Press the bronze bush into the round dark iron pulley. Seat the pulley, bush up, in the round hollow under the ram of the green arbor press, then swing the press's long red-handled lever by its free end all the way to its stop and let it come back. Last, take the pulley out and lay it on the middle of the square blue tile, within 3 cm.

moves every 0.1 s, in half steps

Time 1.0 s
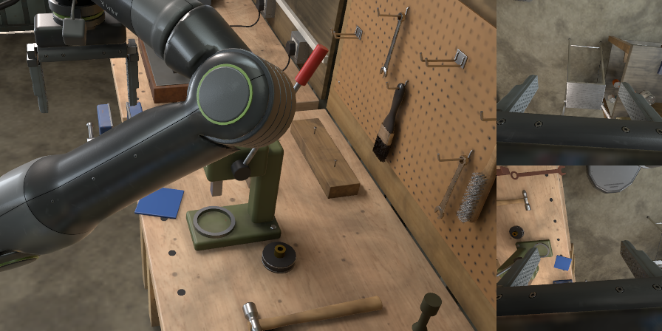C538 R453612423500600500404500473110e506576375 L199612408500600500404500473110e258580371

R503500497 L504498496
R501500499
R498504504500502503500 L503500497
R491512511500506508500 L503500497
R484522524498510513500
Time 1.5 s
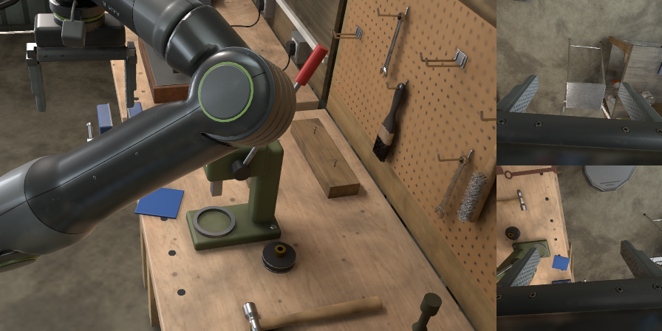C538 R451614425496600499403496476110e506576377 L199612408500600500404500473110e258580371

R476530533497516517500
R469536540496520523500
R462542547495526527500
R457550554491532531500
R454558557489536535500
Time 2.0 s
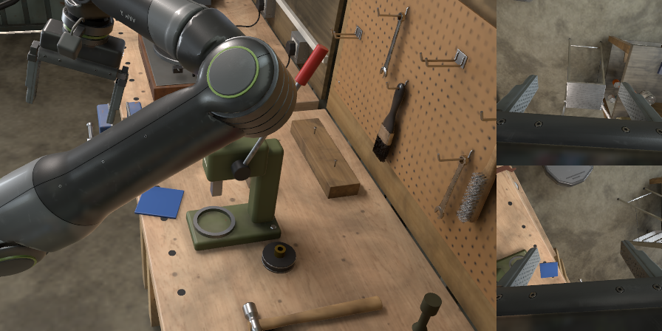C538 R440626439472596496404472501110e508580387 L199612408500600500404500473110e258580371

R454564559487544539500
R456568561483550541500
R461572564479556542500
R470578564475562543500
R478580562473568544500 L503500494
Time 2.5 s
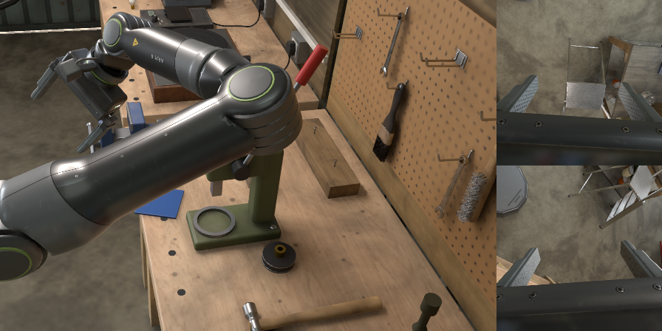C538 R429646457436577503436445553110e513594400 L199612408500600500404500473110e258580371

R491584561472572543500e525580515
R510588557469576543500
R528590550468578541500
R543592542468578539500
R558592533469578534500
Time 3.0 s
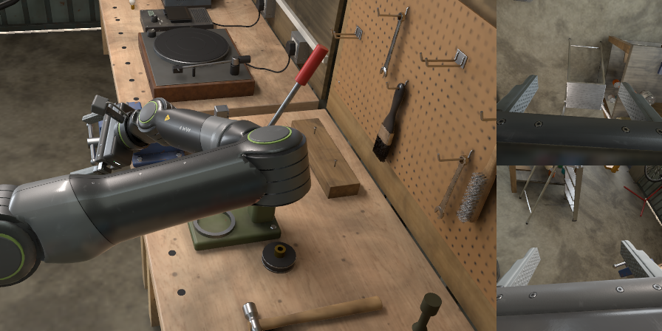C538 R434672472424554536512457590110e519616399 L199612408500600500404500473110e258580371

R574590521471578533500
R586588507472574529500
R592584496477570525500
R594576486480566522500
R593568476482560519500
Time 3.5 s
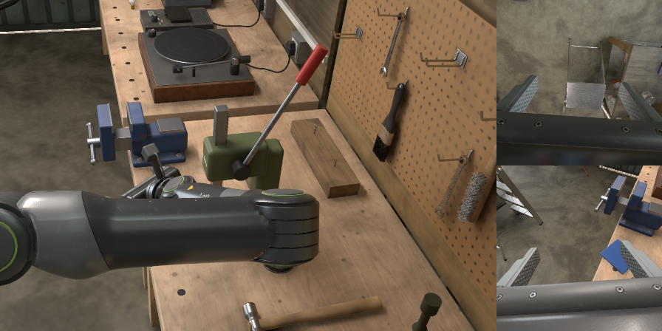C538 R458696473447549569575489566110e523630385 L199612408500600500404500473110e258580371

R586556469487552515500e506518451 Le500500503
R577546466491546511500e503504462
R566536468493538510500e501502469
R552526473494528508500
R536516480496520504500
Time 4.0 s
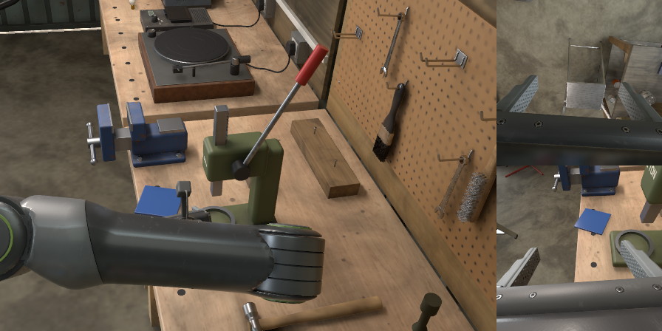C538 R475707466468550580593501537110e524634373 L199612408500600500404500473110e258580371

R520508486
R509502492500504500500
hold
hold
hold
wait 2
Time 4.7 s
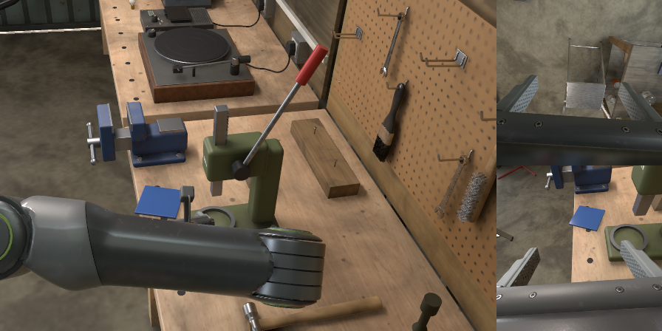C538 R477708465472551582595502532110e524635372 L199612408500600500404500473110e258580371

R502494496
hold
hold
R504498496
R516504496500506500500
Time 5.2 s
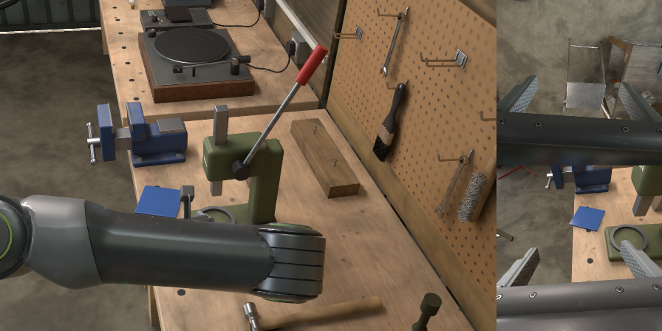C538 R477708464472550582595502532110e524633373 L199612408500600500404500473110e258580371

R528512495500514500500
R545522496500524500500
R562530496500530500500
R571534497500534500500
R572536495500536500500
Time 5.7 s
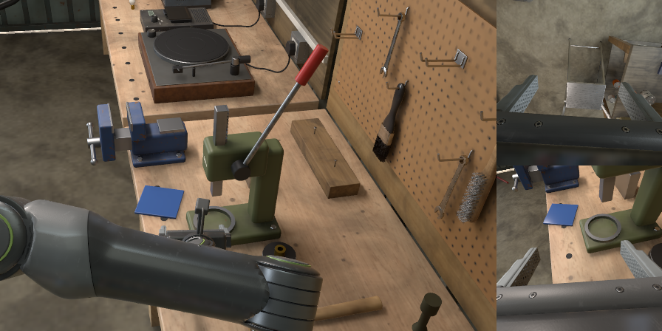C538 R491715464491551586600502509110e523643365 L199612408500600500404500473110e258580371

R574540494500536500500
R574542494500536497500
R571542494500538497500
R568540494500538500500
R565534494500536500500
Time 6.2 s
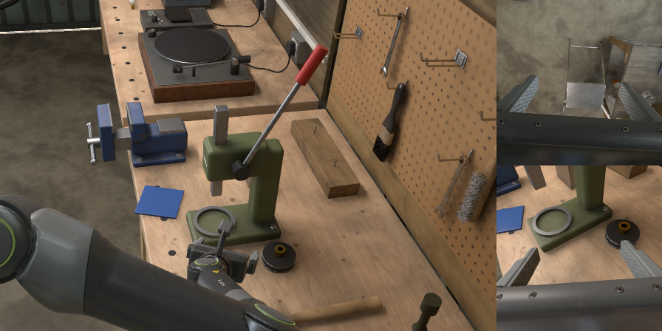C538 R510726463522551583597501474110e517660358 L199612408500600500404500473110e258580371

R564532495500536497500
R565536502500534497500
R563538512501530499500
R548530518500520500500
R528520521500510500500
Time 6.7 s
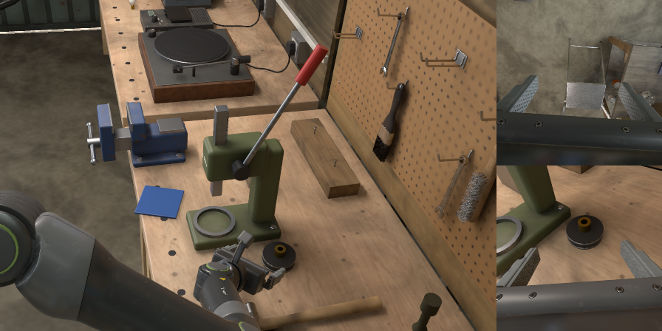C538 R526736466545550574585500448110e511673362 L199612408500600500404500473110e258580371

R512510513
hold
hold
hold
R511508509
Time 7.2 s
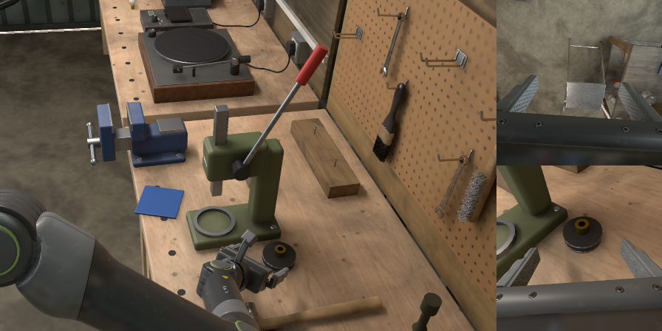C538 R528738467546550573585500447110e510675363 L199612408500600500404500473110e258580371

R525520523
R536534541
R542542551
R538538549
R531532542
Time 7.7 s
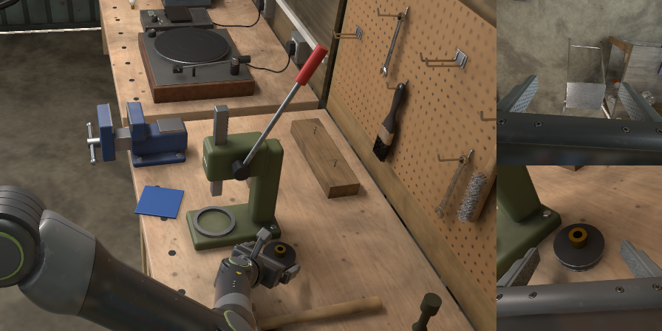C538 R537747479546550573585500447110e505683375 L199612408500600500404500473110e258580371

R523524530
R515514519
R507506507
R503500500
hold
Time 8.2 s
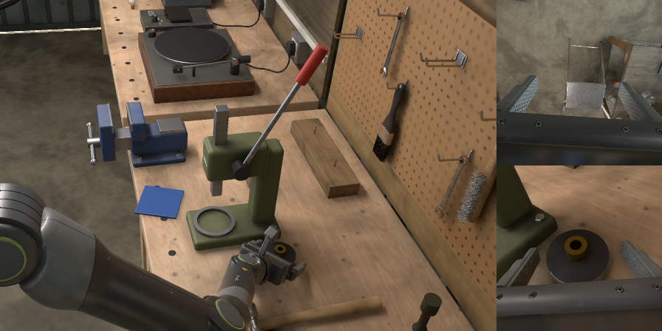C538 R541751484546550573585500447110e501687382 L199612408500600500404500473110e258580371

R500498497500500500460
R500498497500500500460
R501498499500500500460
R500498500500500500460
R499498499500500500460
R500500497500500500460
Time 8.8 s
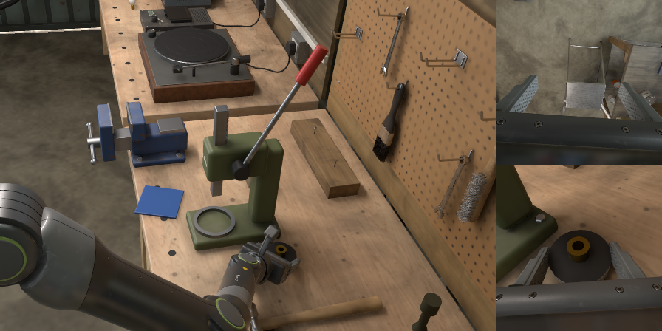C538 R541751484546550573585500447078e501687382 L199612408500600500404500473110e258580371

R500496497500500500490
R499484496500500500490
R494466497500500500490
R477444496501502499500
R455432493
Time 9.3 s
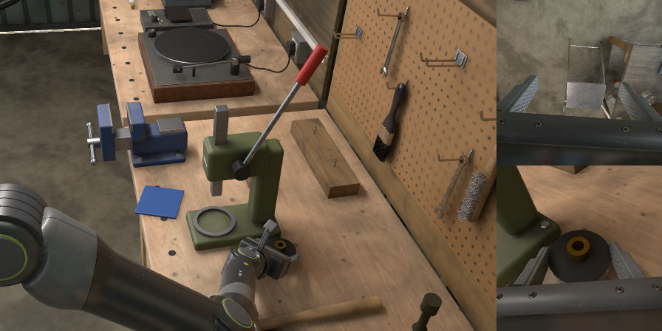C538 R539745484547550573584500446078e505683379 L199611408500600500404500473110e258580371

R431440491500502500500
R414452490500504500500
R404464491501506499500
R401474494503506500500
R401480500503506500500
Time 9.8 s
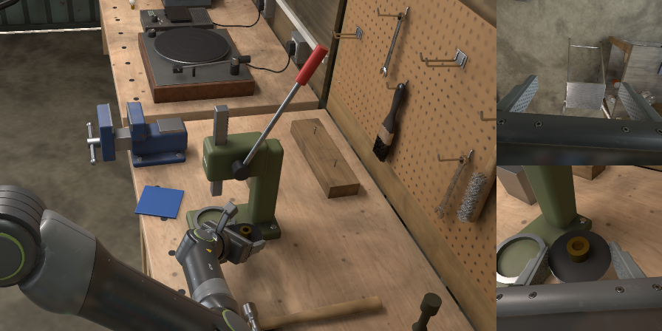C538 R516733482550551571582500442078e504685374 L199612408500600500404500473110e258580371

R402486501501508499500
R401492505501510499500
R402498507501510501500
R406502508501512501500
R418506509501512499500
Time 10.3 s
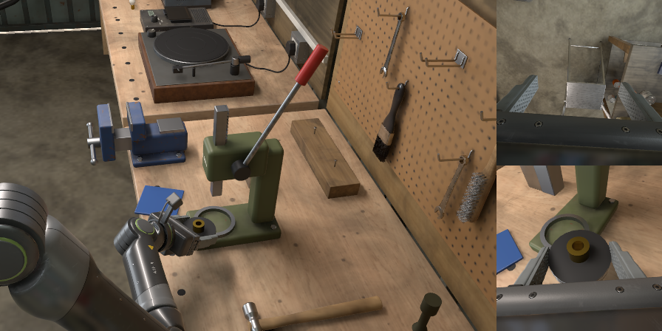C538 R490733484556550565576500435078e482703378 L199612408500600500404500473110e258580371

R436506508501510499500
R460506504501506501500
R482502501501504501500
hold
hold
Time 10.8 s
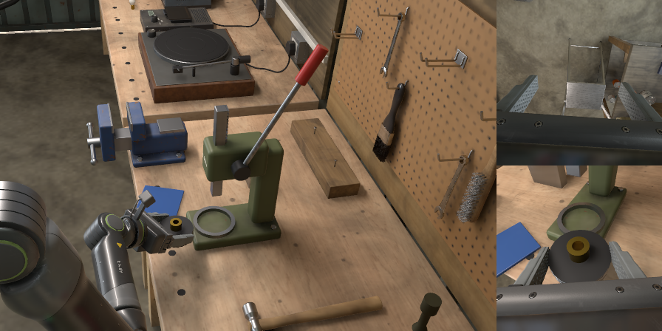C538 R479734485560550562572500430078e469710381 L199612408500600500404500473110e258580371

hold
hold
hold
hold
R501498499
hold
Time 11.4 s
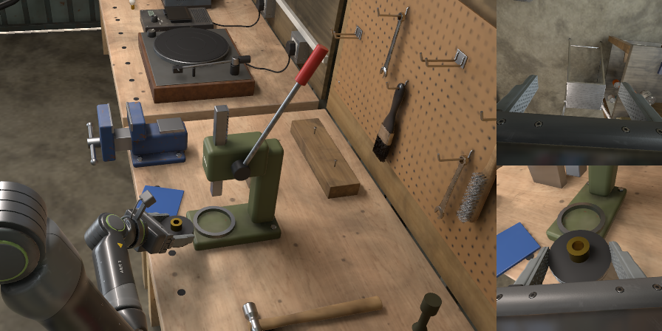C538 R479735485560550562572500430078e469710381 L199612408500600500404500473110e258580371

hold
hold
R512498510499502499500
R528500523497506497500
R543504537496510496500
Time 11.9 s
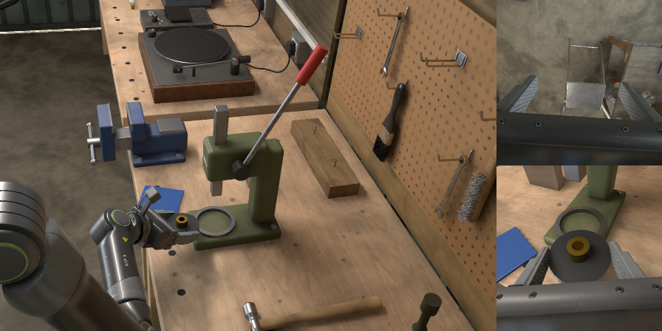C538 R483735489563550559570498428078e470709385 L199612408500600500404500473110e258580371

R552506544496514496500
R558504550496514496500
R558504547496512496500
R554504540497508497500
R546504531
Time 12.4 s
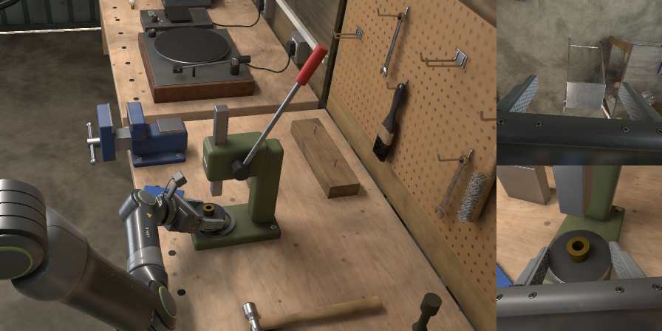C538 R499738503570550551562493422078e473703401 L199612408500600500404500473110e258580371

R529510519
R513512507
R498508504
R493502507
R493498504504500502500
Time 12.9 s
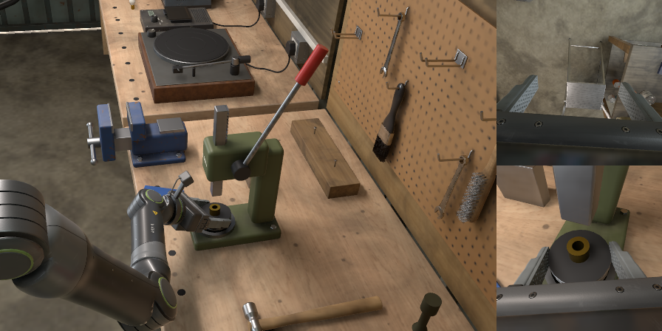C538 R501740505571550550561493421078e472702406 L199612408500600500404500473110e258579371

R496498501507498504500
R499500501508498506500
R499500501508498506500
R500500500507500504500
R500498500505502506500
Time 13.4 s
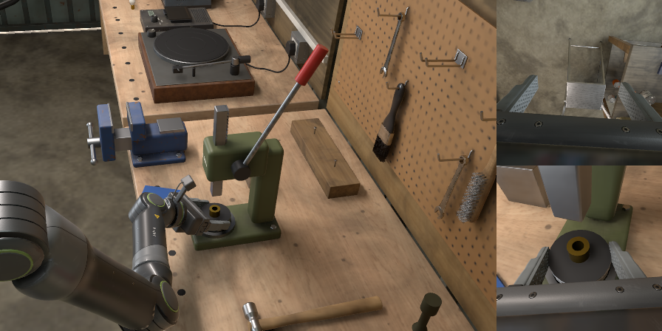C538 R501741505568550553562500421078e473702404 L199612408500600500404500473110e258580371

R500498500504500504500
R500498500504498502500
R500498500503500500500
R500496500500502500500
R501498499499500499500
R501498499497498497500
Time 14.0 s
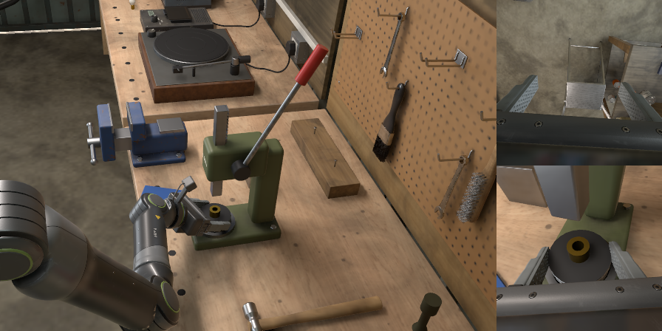C538 R501742505567550554562501422078e474702404 L199612408500600500404500473110e258580371

R500498500499494499500
R500496500503492500500
hold
hold
R500498500500496500500
R501500499500500500500
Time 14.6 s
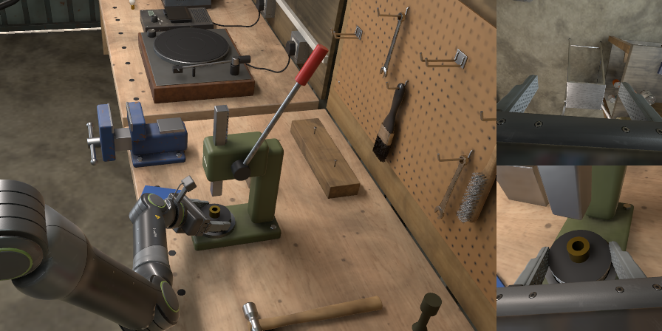C538 R501742505568551554562500422078e474702404 L199612408500600500404500473110e258579371

R501502499500502500500
R501504499500504500500
R501500499501498499500
R501500499501494499500
hold
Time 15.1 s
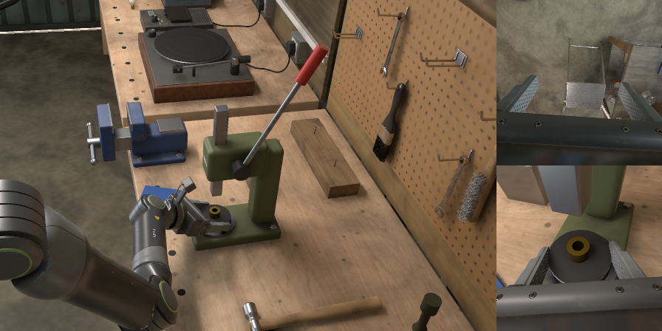C538 R501742505568550554562500422078e473702404 L199612408500600500404500473110e258580371

R501500499500500500526
hold
R501498499
hold
hold
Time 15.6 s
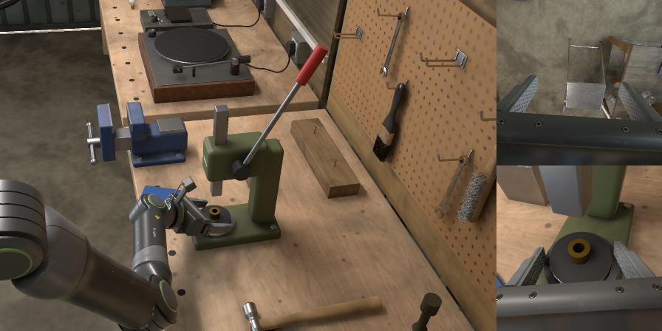C538 R501742505568550554562500422100e473702404 L199612408500600500404500473110e258580371

hold
R500498494
R489490486
R477478475
R467458462501500499500
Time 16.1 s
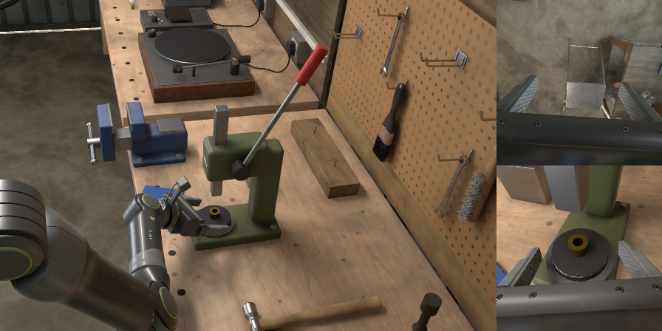C538 R497739502568550554562500422104e473703401 L199612408500600500404500473110e258580371

R465440448504502496500
R469424441507504493500
R479416440509504489466
R492412439510504488500
R503410442512506486500
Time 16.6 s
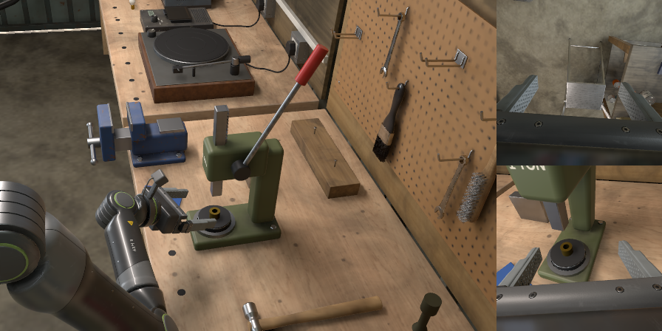C538 R491717486573540555560501420104e476705389 L198612408500600500404500473110e258580371

R513404447510506485500
R520402451512506483500
R528400460513506482500
R535398470512508483500
R542398480512508483500
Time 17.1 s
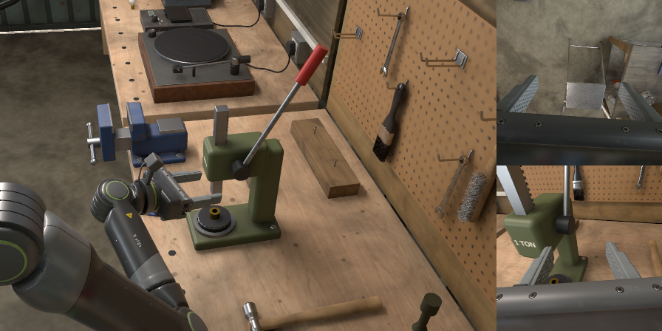C538 R497690475581522554555501417070e488698385 L199612408500600500404500473110e258580371

R547400492512506483500
R554404502512506483500
R556406510510506482500
R559408519510508482500
R559412527512510483500
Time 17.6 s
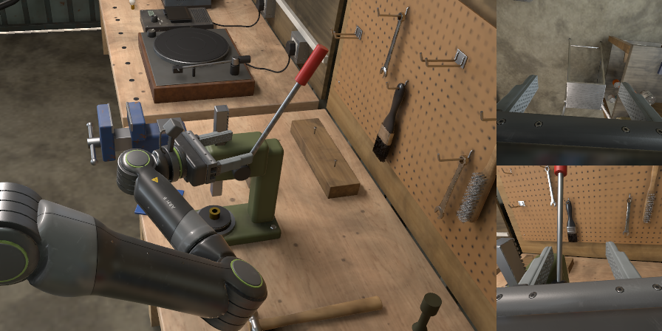C538 R512664478586503550550501414070e508675392 L199612408500600500404500473110e258580371

R558416536510510485500
R558420541509512483500
R558422547510512482500
R555428550509512483500
R551434551509514486500
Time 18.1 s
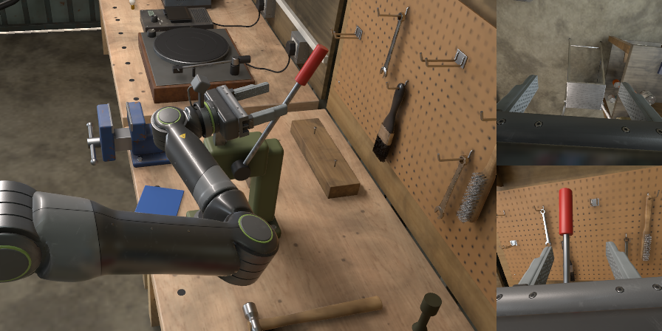C538 R528643492591485539540502408070e512661404 L199612408500600500404500473110e258580371

R547440550509512486500
R536456538506510489500
R523472525503506492500
R510488510502502496500
R503496500
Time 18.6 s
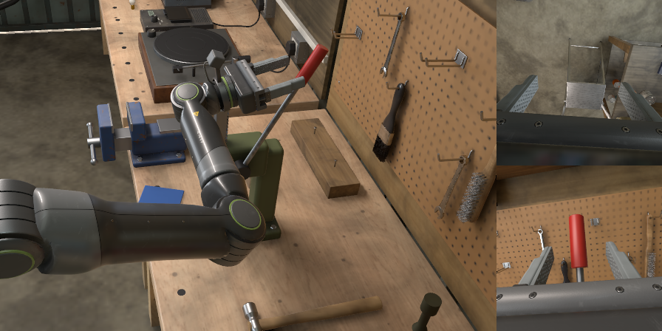C538 R535635500592477532534504406070e507662413 L199612408500600500404500473110e258580371

hold
hold
hold
hold
hold
R499498496
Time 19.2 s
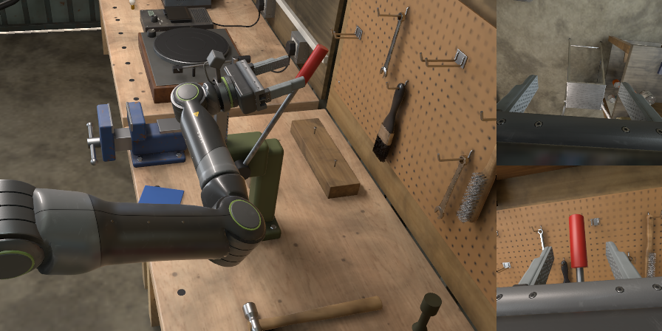C538 R535635500592477532534503406070e507662413 L199612408500600500404500473110e258580371

hold
hold
hold
R516496502500500500485
R534492510
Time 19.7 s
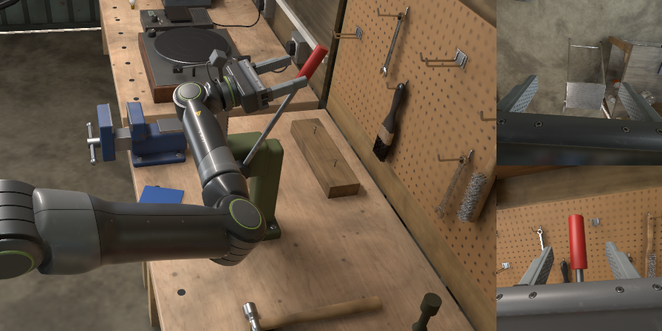C538 R537634501592477532534503406070e507662413 L199612408500600500404500473110e258580371

R549486514
R556484516
R548486513
R535490508
R517494503
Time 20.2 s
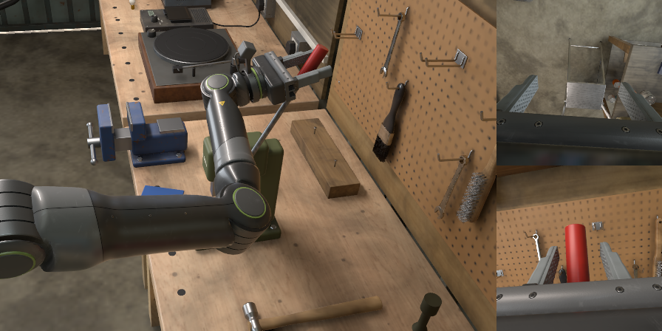C538 R549631505592477532534503406055e508657415 L199612408500600500404500473110e258580371

hold
hold
R499498496500500500460
R500498494500500500460
R500500494500500500460
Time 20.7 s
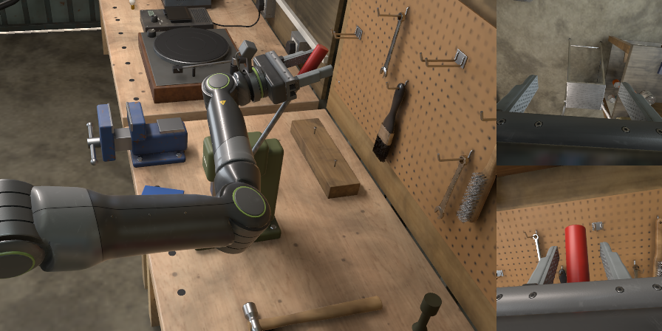C538 R549631505592477532534503406055e509656415 L199612408500600500404500473110e258580371

R500498497
hold
R500498497500500500460
R499498496500500500469
hold
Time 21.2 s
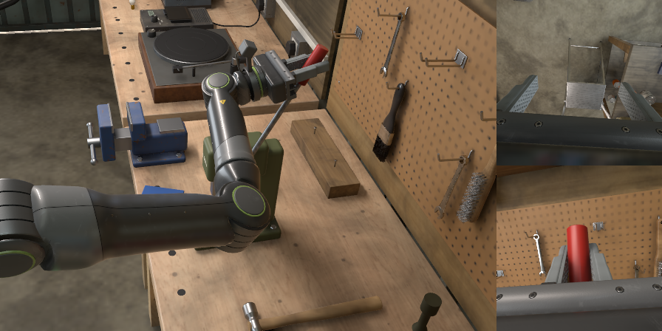C538 R549631505592477532534503406026e508656415 L199612408500600500404500473110e258580371

R497498491501500499500
R490492490504496496500
R478486488507492493500
R458478485512486486500
R443472480513480479500
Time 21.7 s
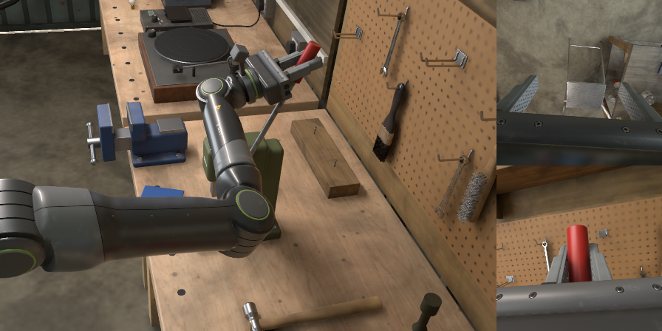C538 R544628504587468537541506409026e510656413 L199611408500600500404500473110e258579371

R433470478515476478500
R429474477513476476500
R423476476512474475500
R420480476511472473500
R414486476508472473500
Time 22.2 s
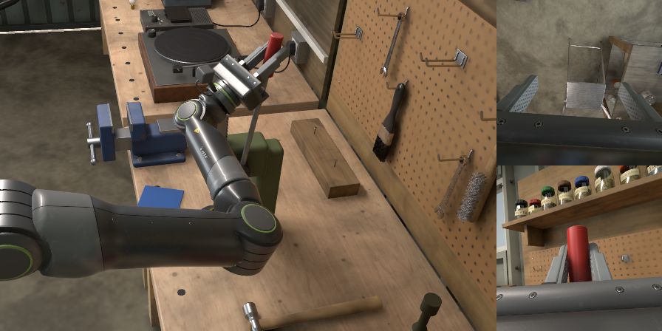C538 R524622500568444548560504420026e513657405 L199612408500600500404500473110e258579371

R412490476505472473500
R407498475502472473500
R405504474499474470500
R402512474498476469500
R399520474494478467500
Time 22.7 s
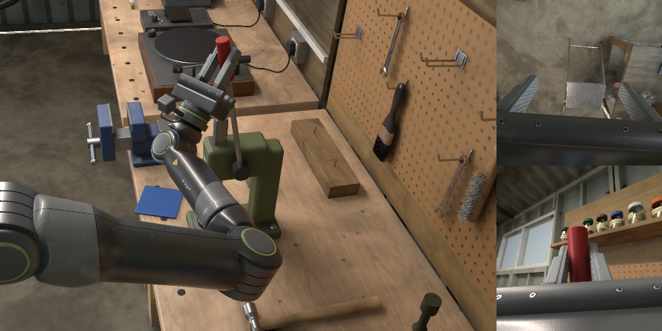C538 R499622493539428558575488435026e513663398 L199612408500600500404500473110e258580371

R400528476491480467500
R402536477488482467500
R404546480485484467500
R407552480484486466500
R411562482481488465500
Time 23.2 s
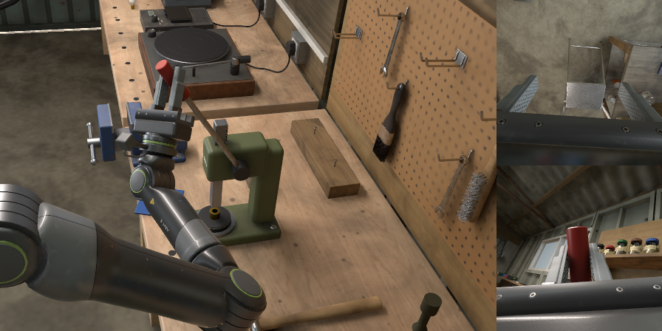C538 R474632487509426566575461447026e508677389 L199612407500600500404500473110e258580371

R417568485480490464500
R423574488477492464500
R428580488477496464500
R438582490478500465500
R445582491480502467500
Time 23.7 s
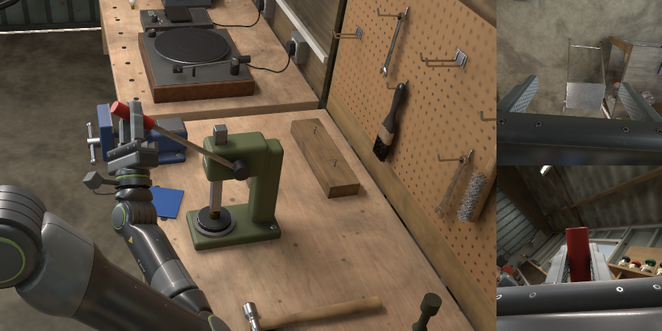C538 R454652483486437577560433457026e498691378 L199612407500600500404500473110e258580372

R455580493480506470500
R463576496480508472500
R470572498484510474500
R477572499487512474500
R480576499487514474500
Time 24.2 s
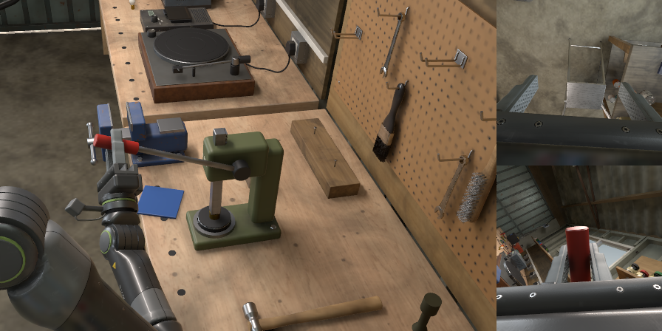C538 R446668481480450584541418461026e488699369 L200611407500600500404500473110e258580372

R480590499487520474500
R483594502487522474500 L497502503
R487596504488522476500
R493596507488524476500
R498596507489526477500
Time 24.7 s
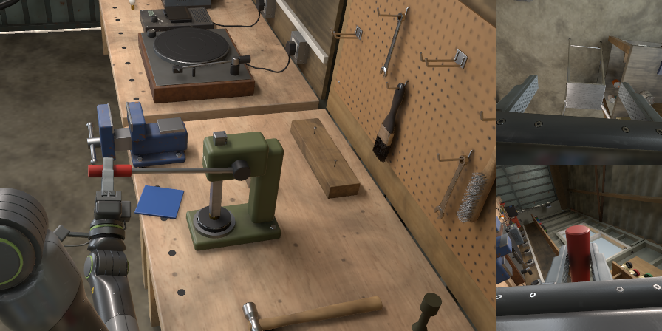C538 R443686479488456589519411458026e473708362 L199612406500600501404500473110e258580372

R502592511491526478500
R505584511491524481500 L503500509
R507578513491522484500
R508572514492520486500
R509564516492516486500
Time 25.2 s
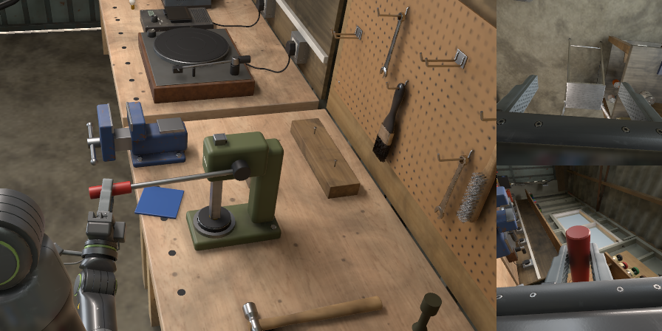C538 R443698479499455589503411455026e462711361 L198612406500600501404500473110e258580372

R509558516493512487500
R509548516
hold
hold
R507518516489500500500
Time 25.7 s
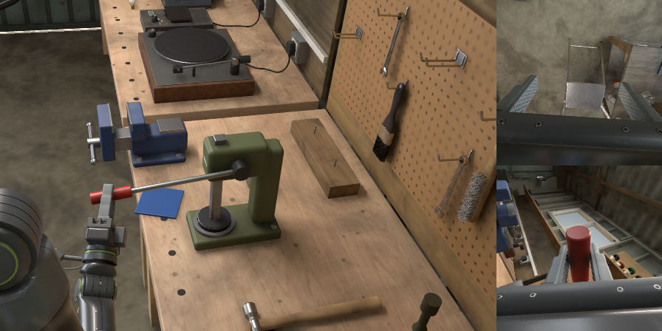C538 R444701479499455589499411455026e461712362 L198612406500600501404500473110e259579372

R504500516487496504500
R501472516490486510500
R498440516494476514500
R500422514498472516500
R505416514501472518500
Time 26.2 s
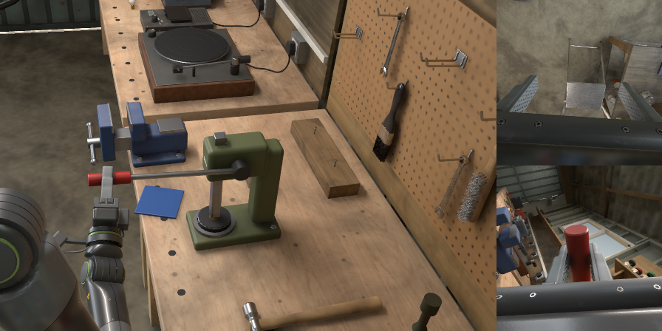C538 R443687479488460591520410462026e470708360 L199612407500600500404500473110e259580372

R511412514505472520500
R517410515509474522500
R524408516513478523500
R531408515516482526500
R539406518519486529500
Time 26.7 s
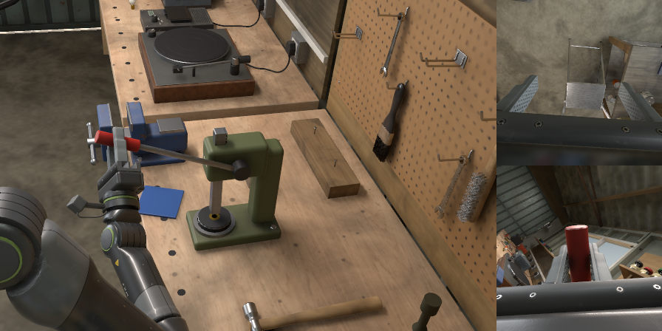C538 R449663481481448583549421463026e491697369 L199612407500600500404500473110e258580372

R548406518520490530500
R555412517520494530500
R562416519520498530500
R569420521519502532500
R576424522519504532500 L503498500
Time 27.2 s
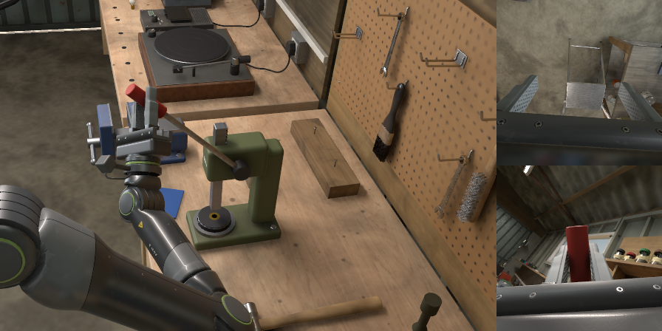C538 R465640485497432573572447454026e504683382 L199612407500600500404500473110e258580372

R581430522517508530500
R586438524516512532500
R591444524515514530500
R597452524512514530500
R600460524509516530500
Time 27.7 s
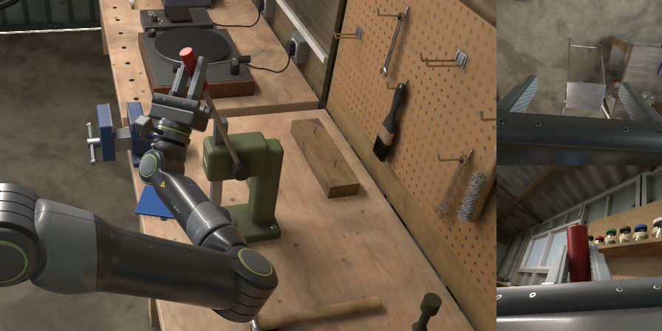C538 R489625491526427563578478442026e512669393 L199612408500600500404500473110e258580371

R600468524506520530500
R601478523503522530500
R600484521502526528500
R597492519499528528500
R593500517498528527500
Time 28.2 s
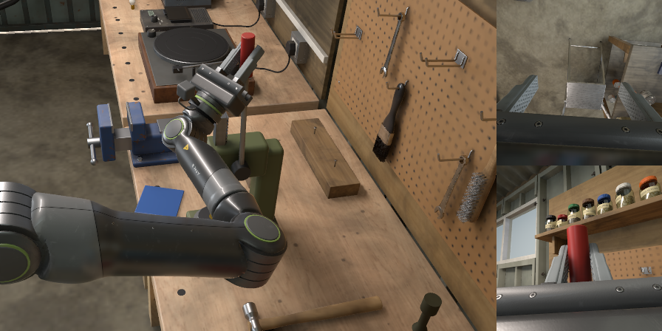C538 R516621498557438554569500428026e514658400 L199612408500600500404500473110e258580371

R589506515494528525500
R583512515491528525500
R579516514488528525500
R575520512485528525500
R568522511487526524500
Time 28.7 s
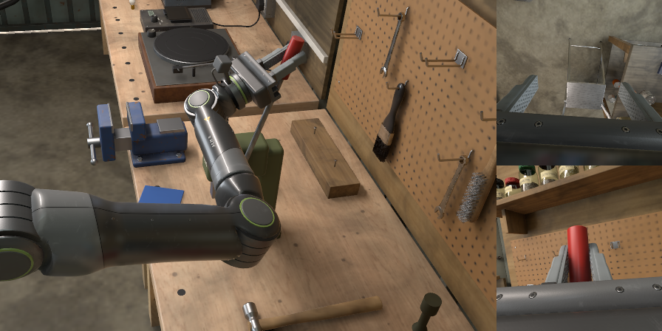C538 R538626503582460542548507413026e512656408 L199612408500600500404500473110e258580371

R559522507487522521540
R544518503488516517540
R527510499491514511540
R513504496494510505540
R502498493497506500540
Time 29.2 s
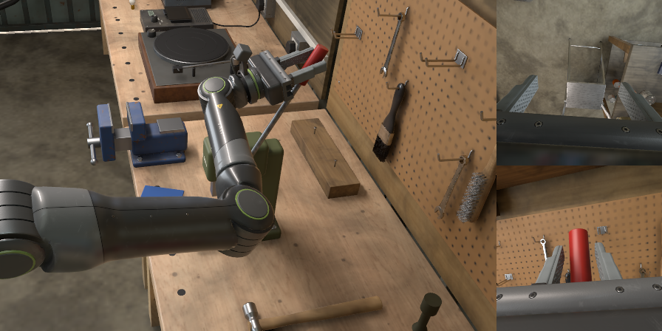C538 R546630505590473535538506408048e510656413 L199612408500600500404500473110e258580371

R499498493499502499529
hold
hold
hold
hold
hold
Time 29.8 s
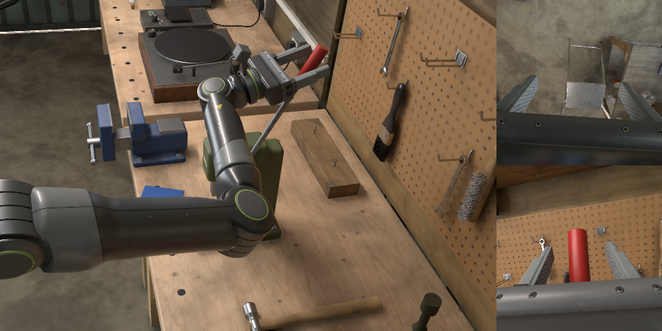C538 R546630504590473535538505408070e510656413 L199612408500600500404500473110e258580371

R502496496
hold
hold
hold
R483502491
R461510485
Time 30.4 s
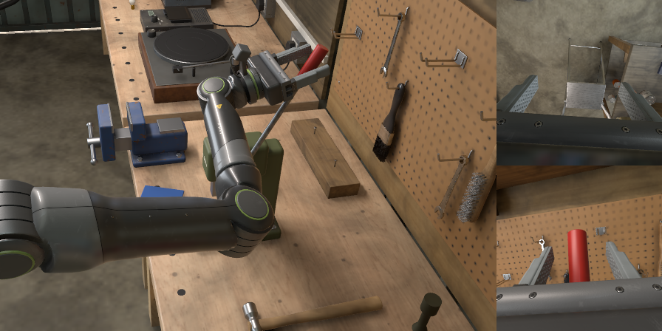C538 R545630504590473535538505408070e510657413 L199612408500600500404500473110e258580371

R437518480500500503500
R419522478498500507500
R407526480500500508500
R403528484498500510538
R401528488498498510500
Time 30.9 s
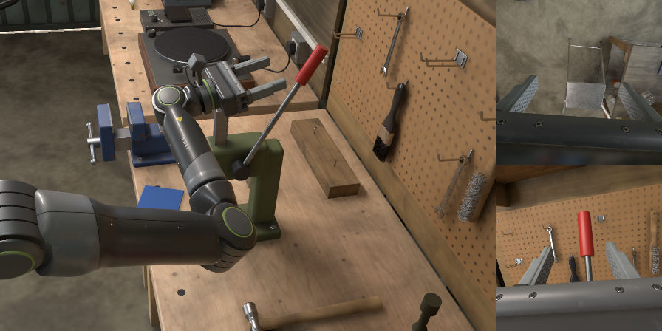C538 R523637499591479536538506408070e502669415 L199612408500600500404500473110e258580371

R401530488498498510500
R406540490498498513500
R411552490497500514500
R422566491495500513500
R432578492494500511500
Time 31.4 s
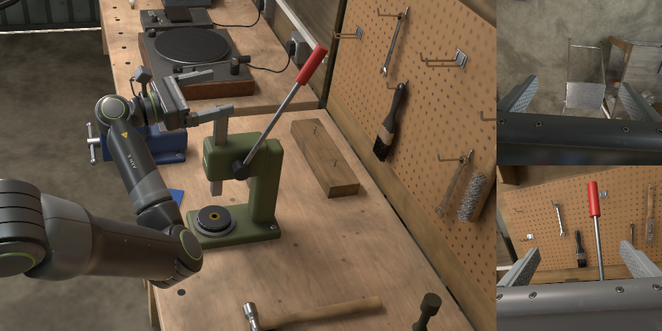C538 R498650497592491538538508408108e480689420 L199612408500600500404500473110e258580371

R448588491494500511500
R459596492493500513500
R472600493493500513500
R479604495493502513500
R486606497491502514500
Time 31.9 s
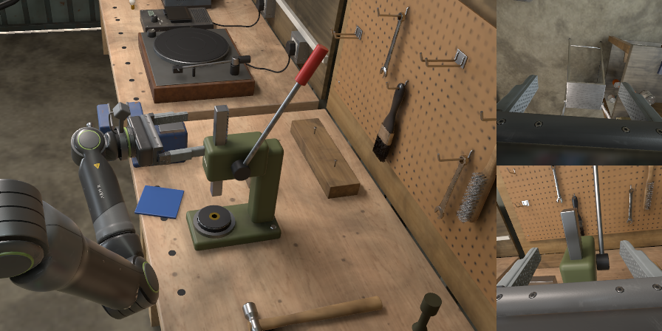C538 R486677496593504537537505407108e463703413 L198612408500600500404500473110e258579371

R489608500491504517500
R490610501489504521500
R491610503488504525500
R494610503488506528500
R496608504488506531500
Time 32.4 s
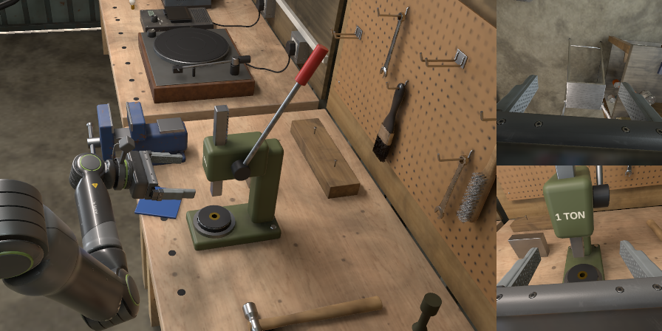C538 R483707496591526531532503405108e456706410 L198612408500600500404500473110e258580371

R497602506488506531500
R498594504488506528500
R500570503491504522500
R500544503494502517500
R500520500
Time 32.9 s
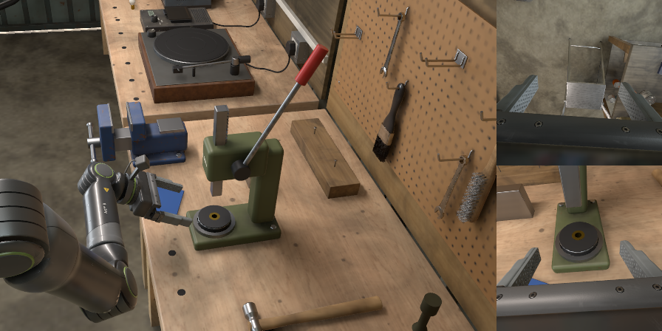C538 R482729498584549524527500404108e455705414 L198612408500600500404500473110e258580371

R501506499498500504500
R503500497
hold
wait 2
R504500499
hold
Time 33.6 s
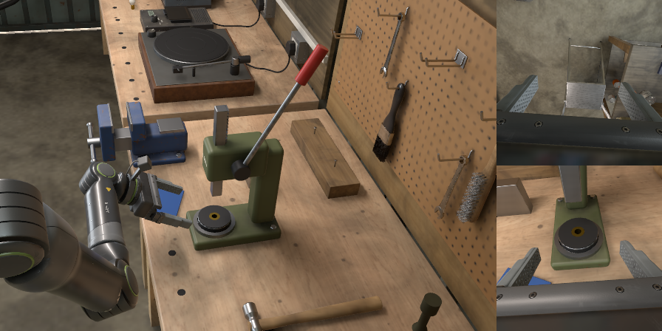C538 R482730498583550523527500404108e455705414 L198612408500600500404500473110e258580371

R503500500
hold
hold
hold
R517508503
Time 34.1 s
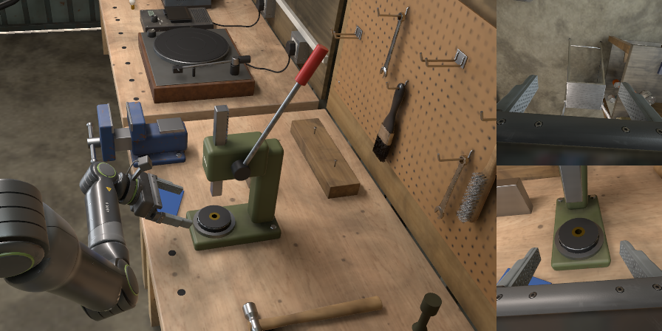C538 R482730499583550523527500404108e455704414 L198612408500600500404500473110e258580371

R535518508
R553530513
R563538518
R563536518
R553528513
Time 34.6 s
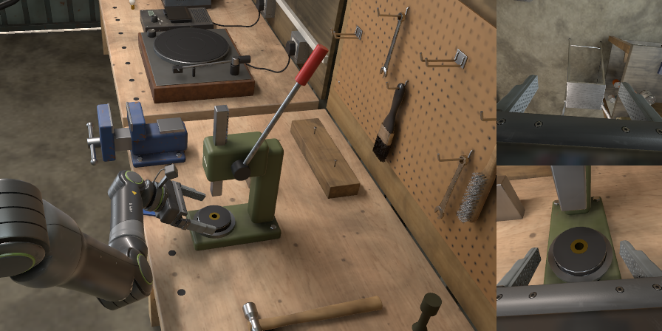C538 R497739503583550523527500404108e461701418 L199612408500600500404500473110e258580371

R539522507
R527514505
R513506502
R504500499
hold
R500498497500500500460
R500500497500500500460
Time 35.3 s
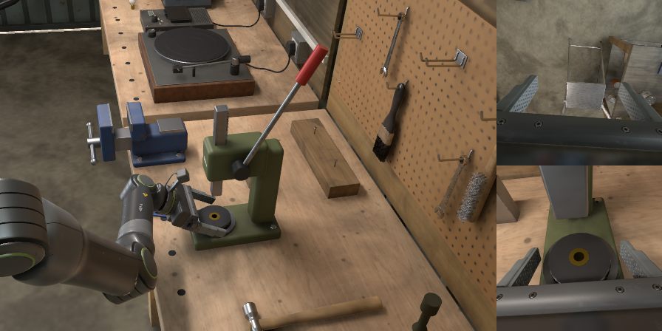C538 R502742504583550523527500404108e463699420 L199612408500600500404500473110e258580371

R501500499500500500460
hold
R501498499500500500460
R500498497500500500460
R502498496500500500490
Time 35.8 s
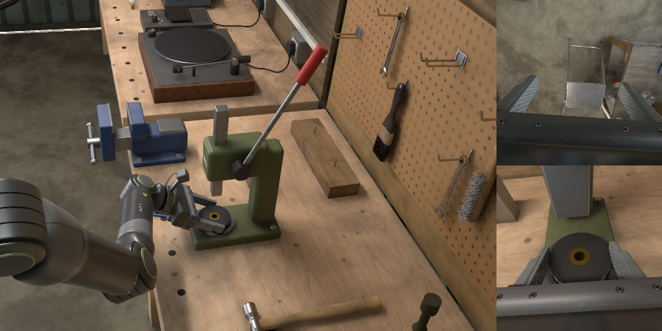C538 R502742504583550523527500404078e462699420 L199612408500600500404500473110e258580371

R502498496500500500490
R502498496500500500490
R502496496501500499500
R499494496
R499492496
R499490496
R500488494
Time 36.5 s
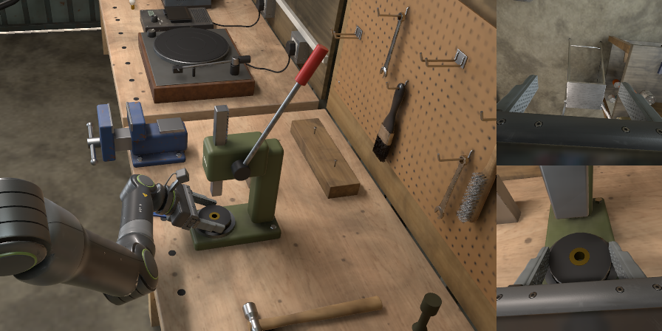C538 R502742504583550524527500404078e463699419 L199612408500600500404500473110e258579371

R500486494
R500486494
R499488496
R499488496
R499486496
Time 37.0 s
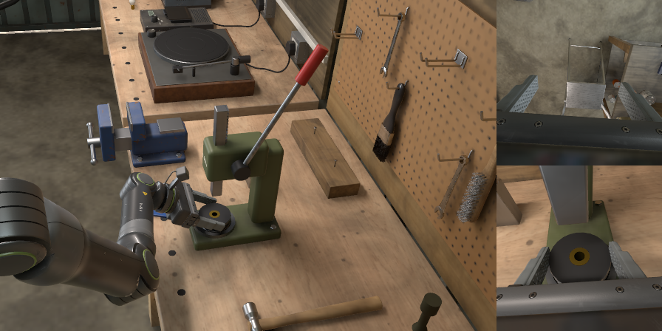C538 R502740504584550524527500404078e463699419 L199612408500600500404500473110e258579371

R500486497
R500486497
R500482497
R500480500500500500500
R497476503
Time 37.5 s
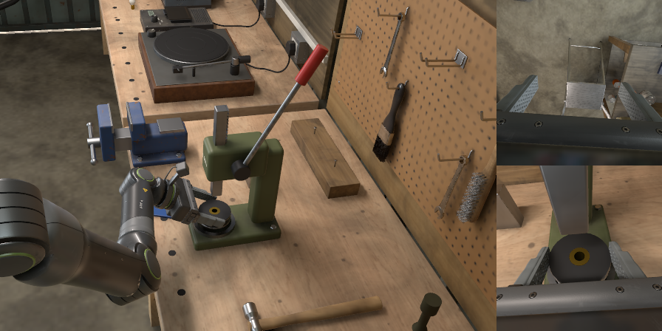C538 R502737504583550523527500404078e464699419 L199612408500600500404500473110e258579371

R490472507500498500500
R481476512500494500500
R478484515501494499500
R486490508
R496494501
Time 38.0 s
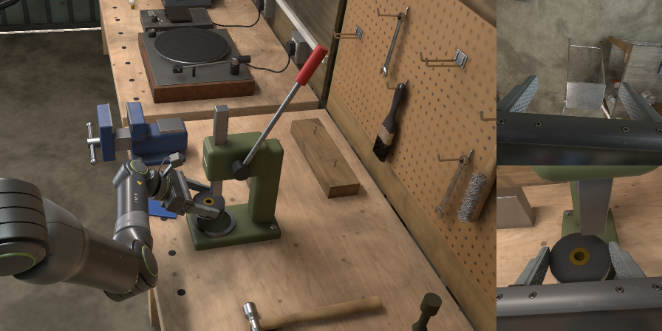C538 R498733508583550526530500405078e463698421 L199612408500600500404500473110e258579371

hold
hold
hold
hold
R499496496
R499494496
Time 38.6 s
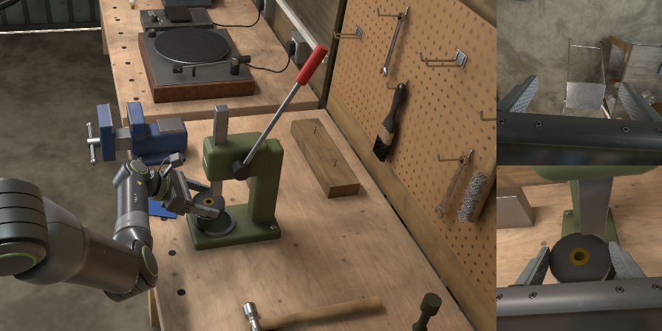C538 R498733508583550526530500405078e463698421 L199612408500600500404500473110e258579371

hold
hold
hold
R484496509500496500500
R465494524500490500500
R441490539500480500500
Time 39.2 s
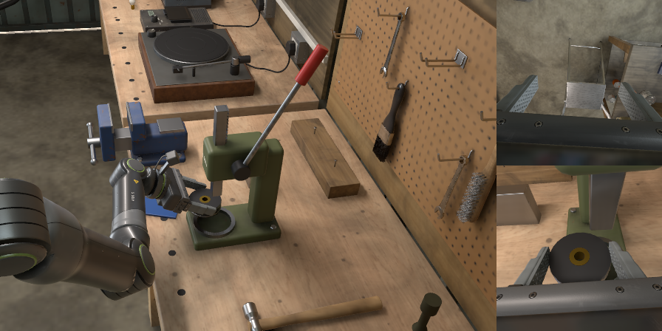C538 R494733510582550529533500406078e460699422 L199612408500600500404500473110e258579371

R423490550500470500500
R412498555500466500500
R409512555501466499500
R415530550501468499500
R425546540500474500500
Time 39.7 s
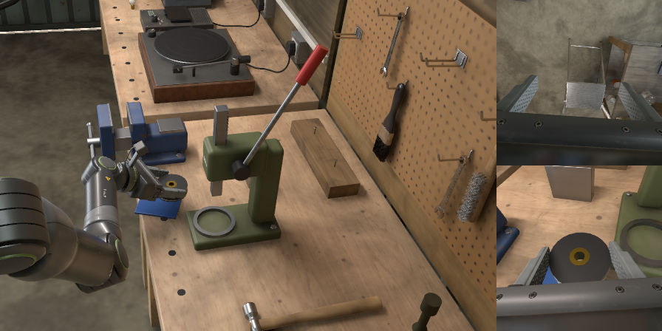C538 R471736525570550552560499420078e448700425 L198612408500600500404500473110e258579371

R448550527501482501500
R471546513501490501500
R491536503
R499522499500498500519
R502510496
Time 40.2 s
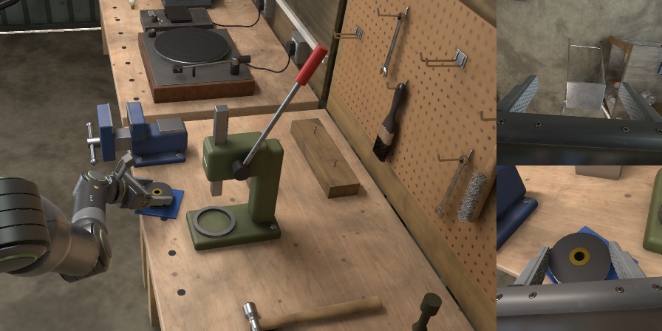C538 R463748530565550558567500426078e440698429 L198612408500600500404500473110e258579371

hold
hold
hold
hold
R502498496
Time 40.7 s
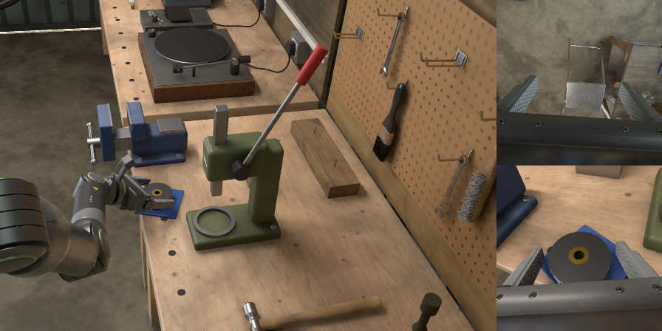C538 R463748530565550558567500426097e440698429 L198612408500600500404500473110e258579371

R495490489
R485482481
R473468471
R463454463
R459446459
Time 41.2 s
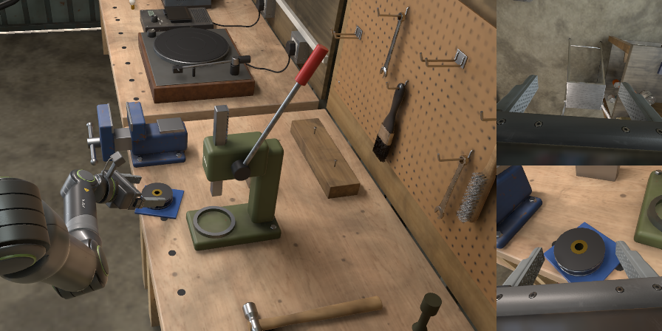C538 R456741524564550558567500426097e440703422 L198612408500600500404500473110e258579371

R460440461
R466440464
R471446469
R479458478
R486472485
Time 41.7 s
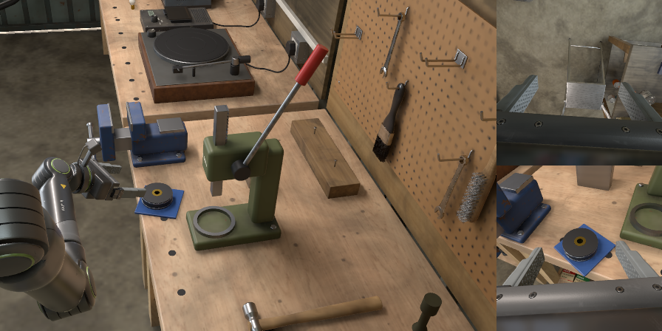C538 R447727515564550558567500426097e436707414 L198612408500600500404500473110e258579371

R495486491
hold
hold
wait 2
R503500500
R504500502
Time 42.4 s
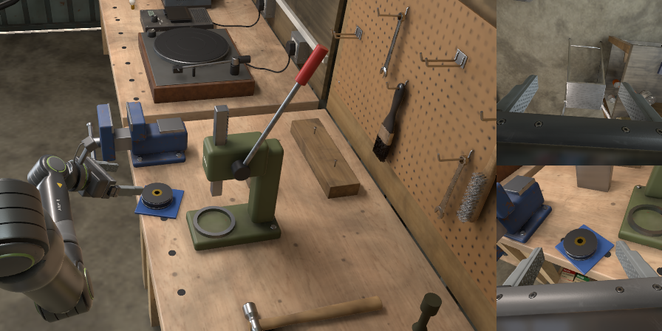C538 R446725515565550558567500426097e435707414 L198612408500600500404500473110e258579371

hold
hold
hold
hold
hold
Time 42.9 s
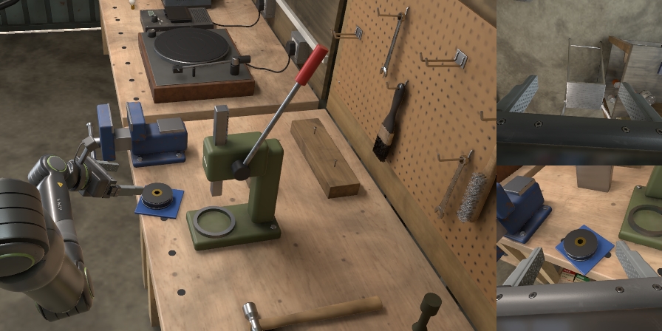C538 R446725515565550558567500426097e435707414 L198612408500600500404500473110e258579371

hold
hold
hold
hold
hold
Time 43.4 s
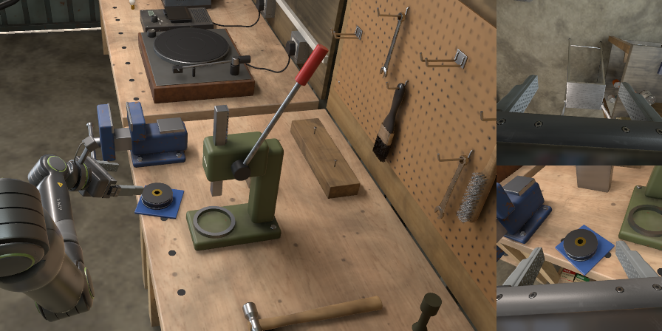C538 R446725515565550558567500426097e435707414 L198612408500600500404500473110e258579371

done
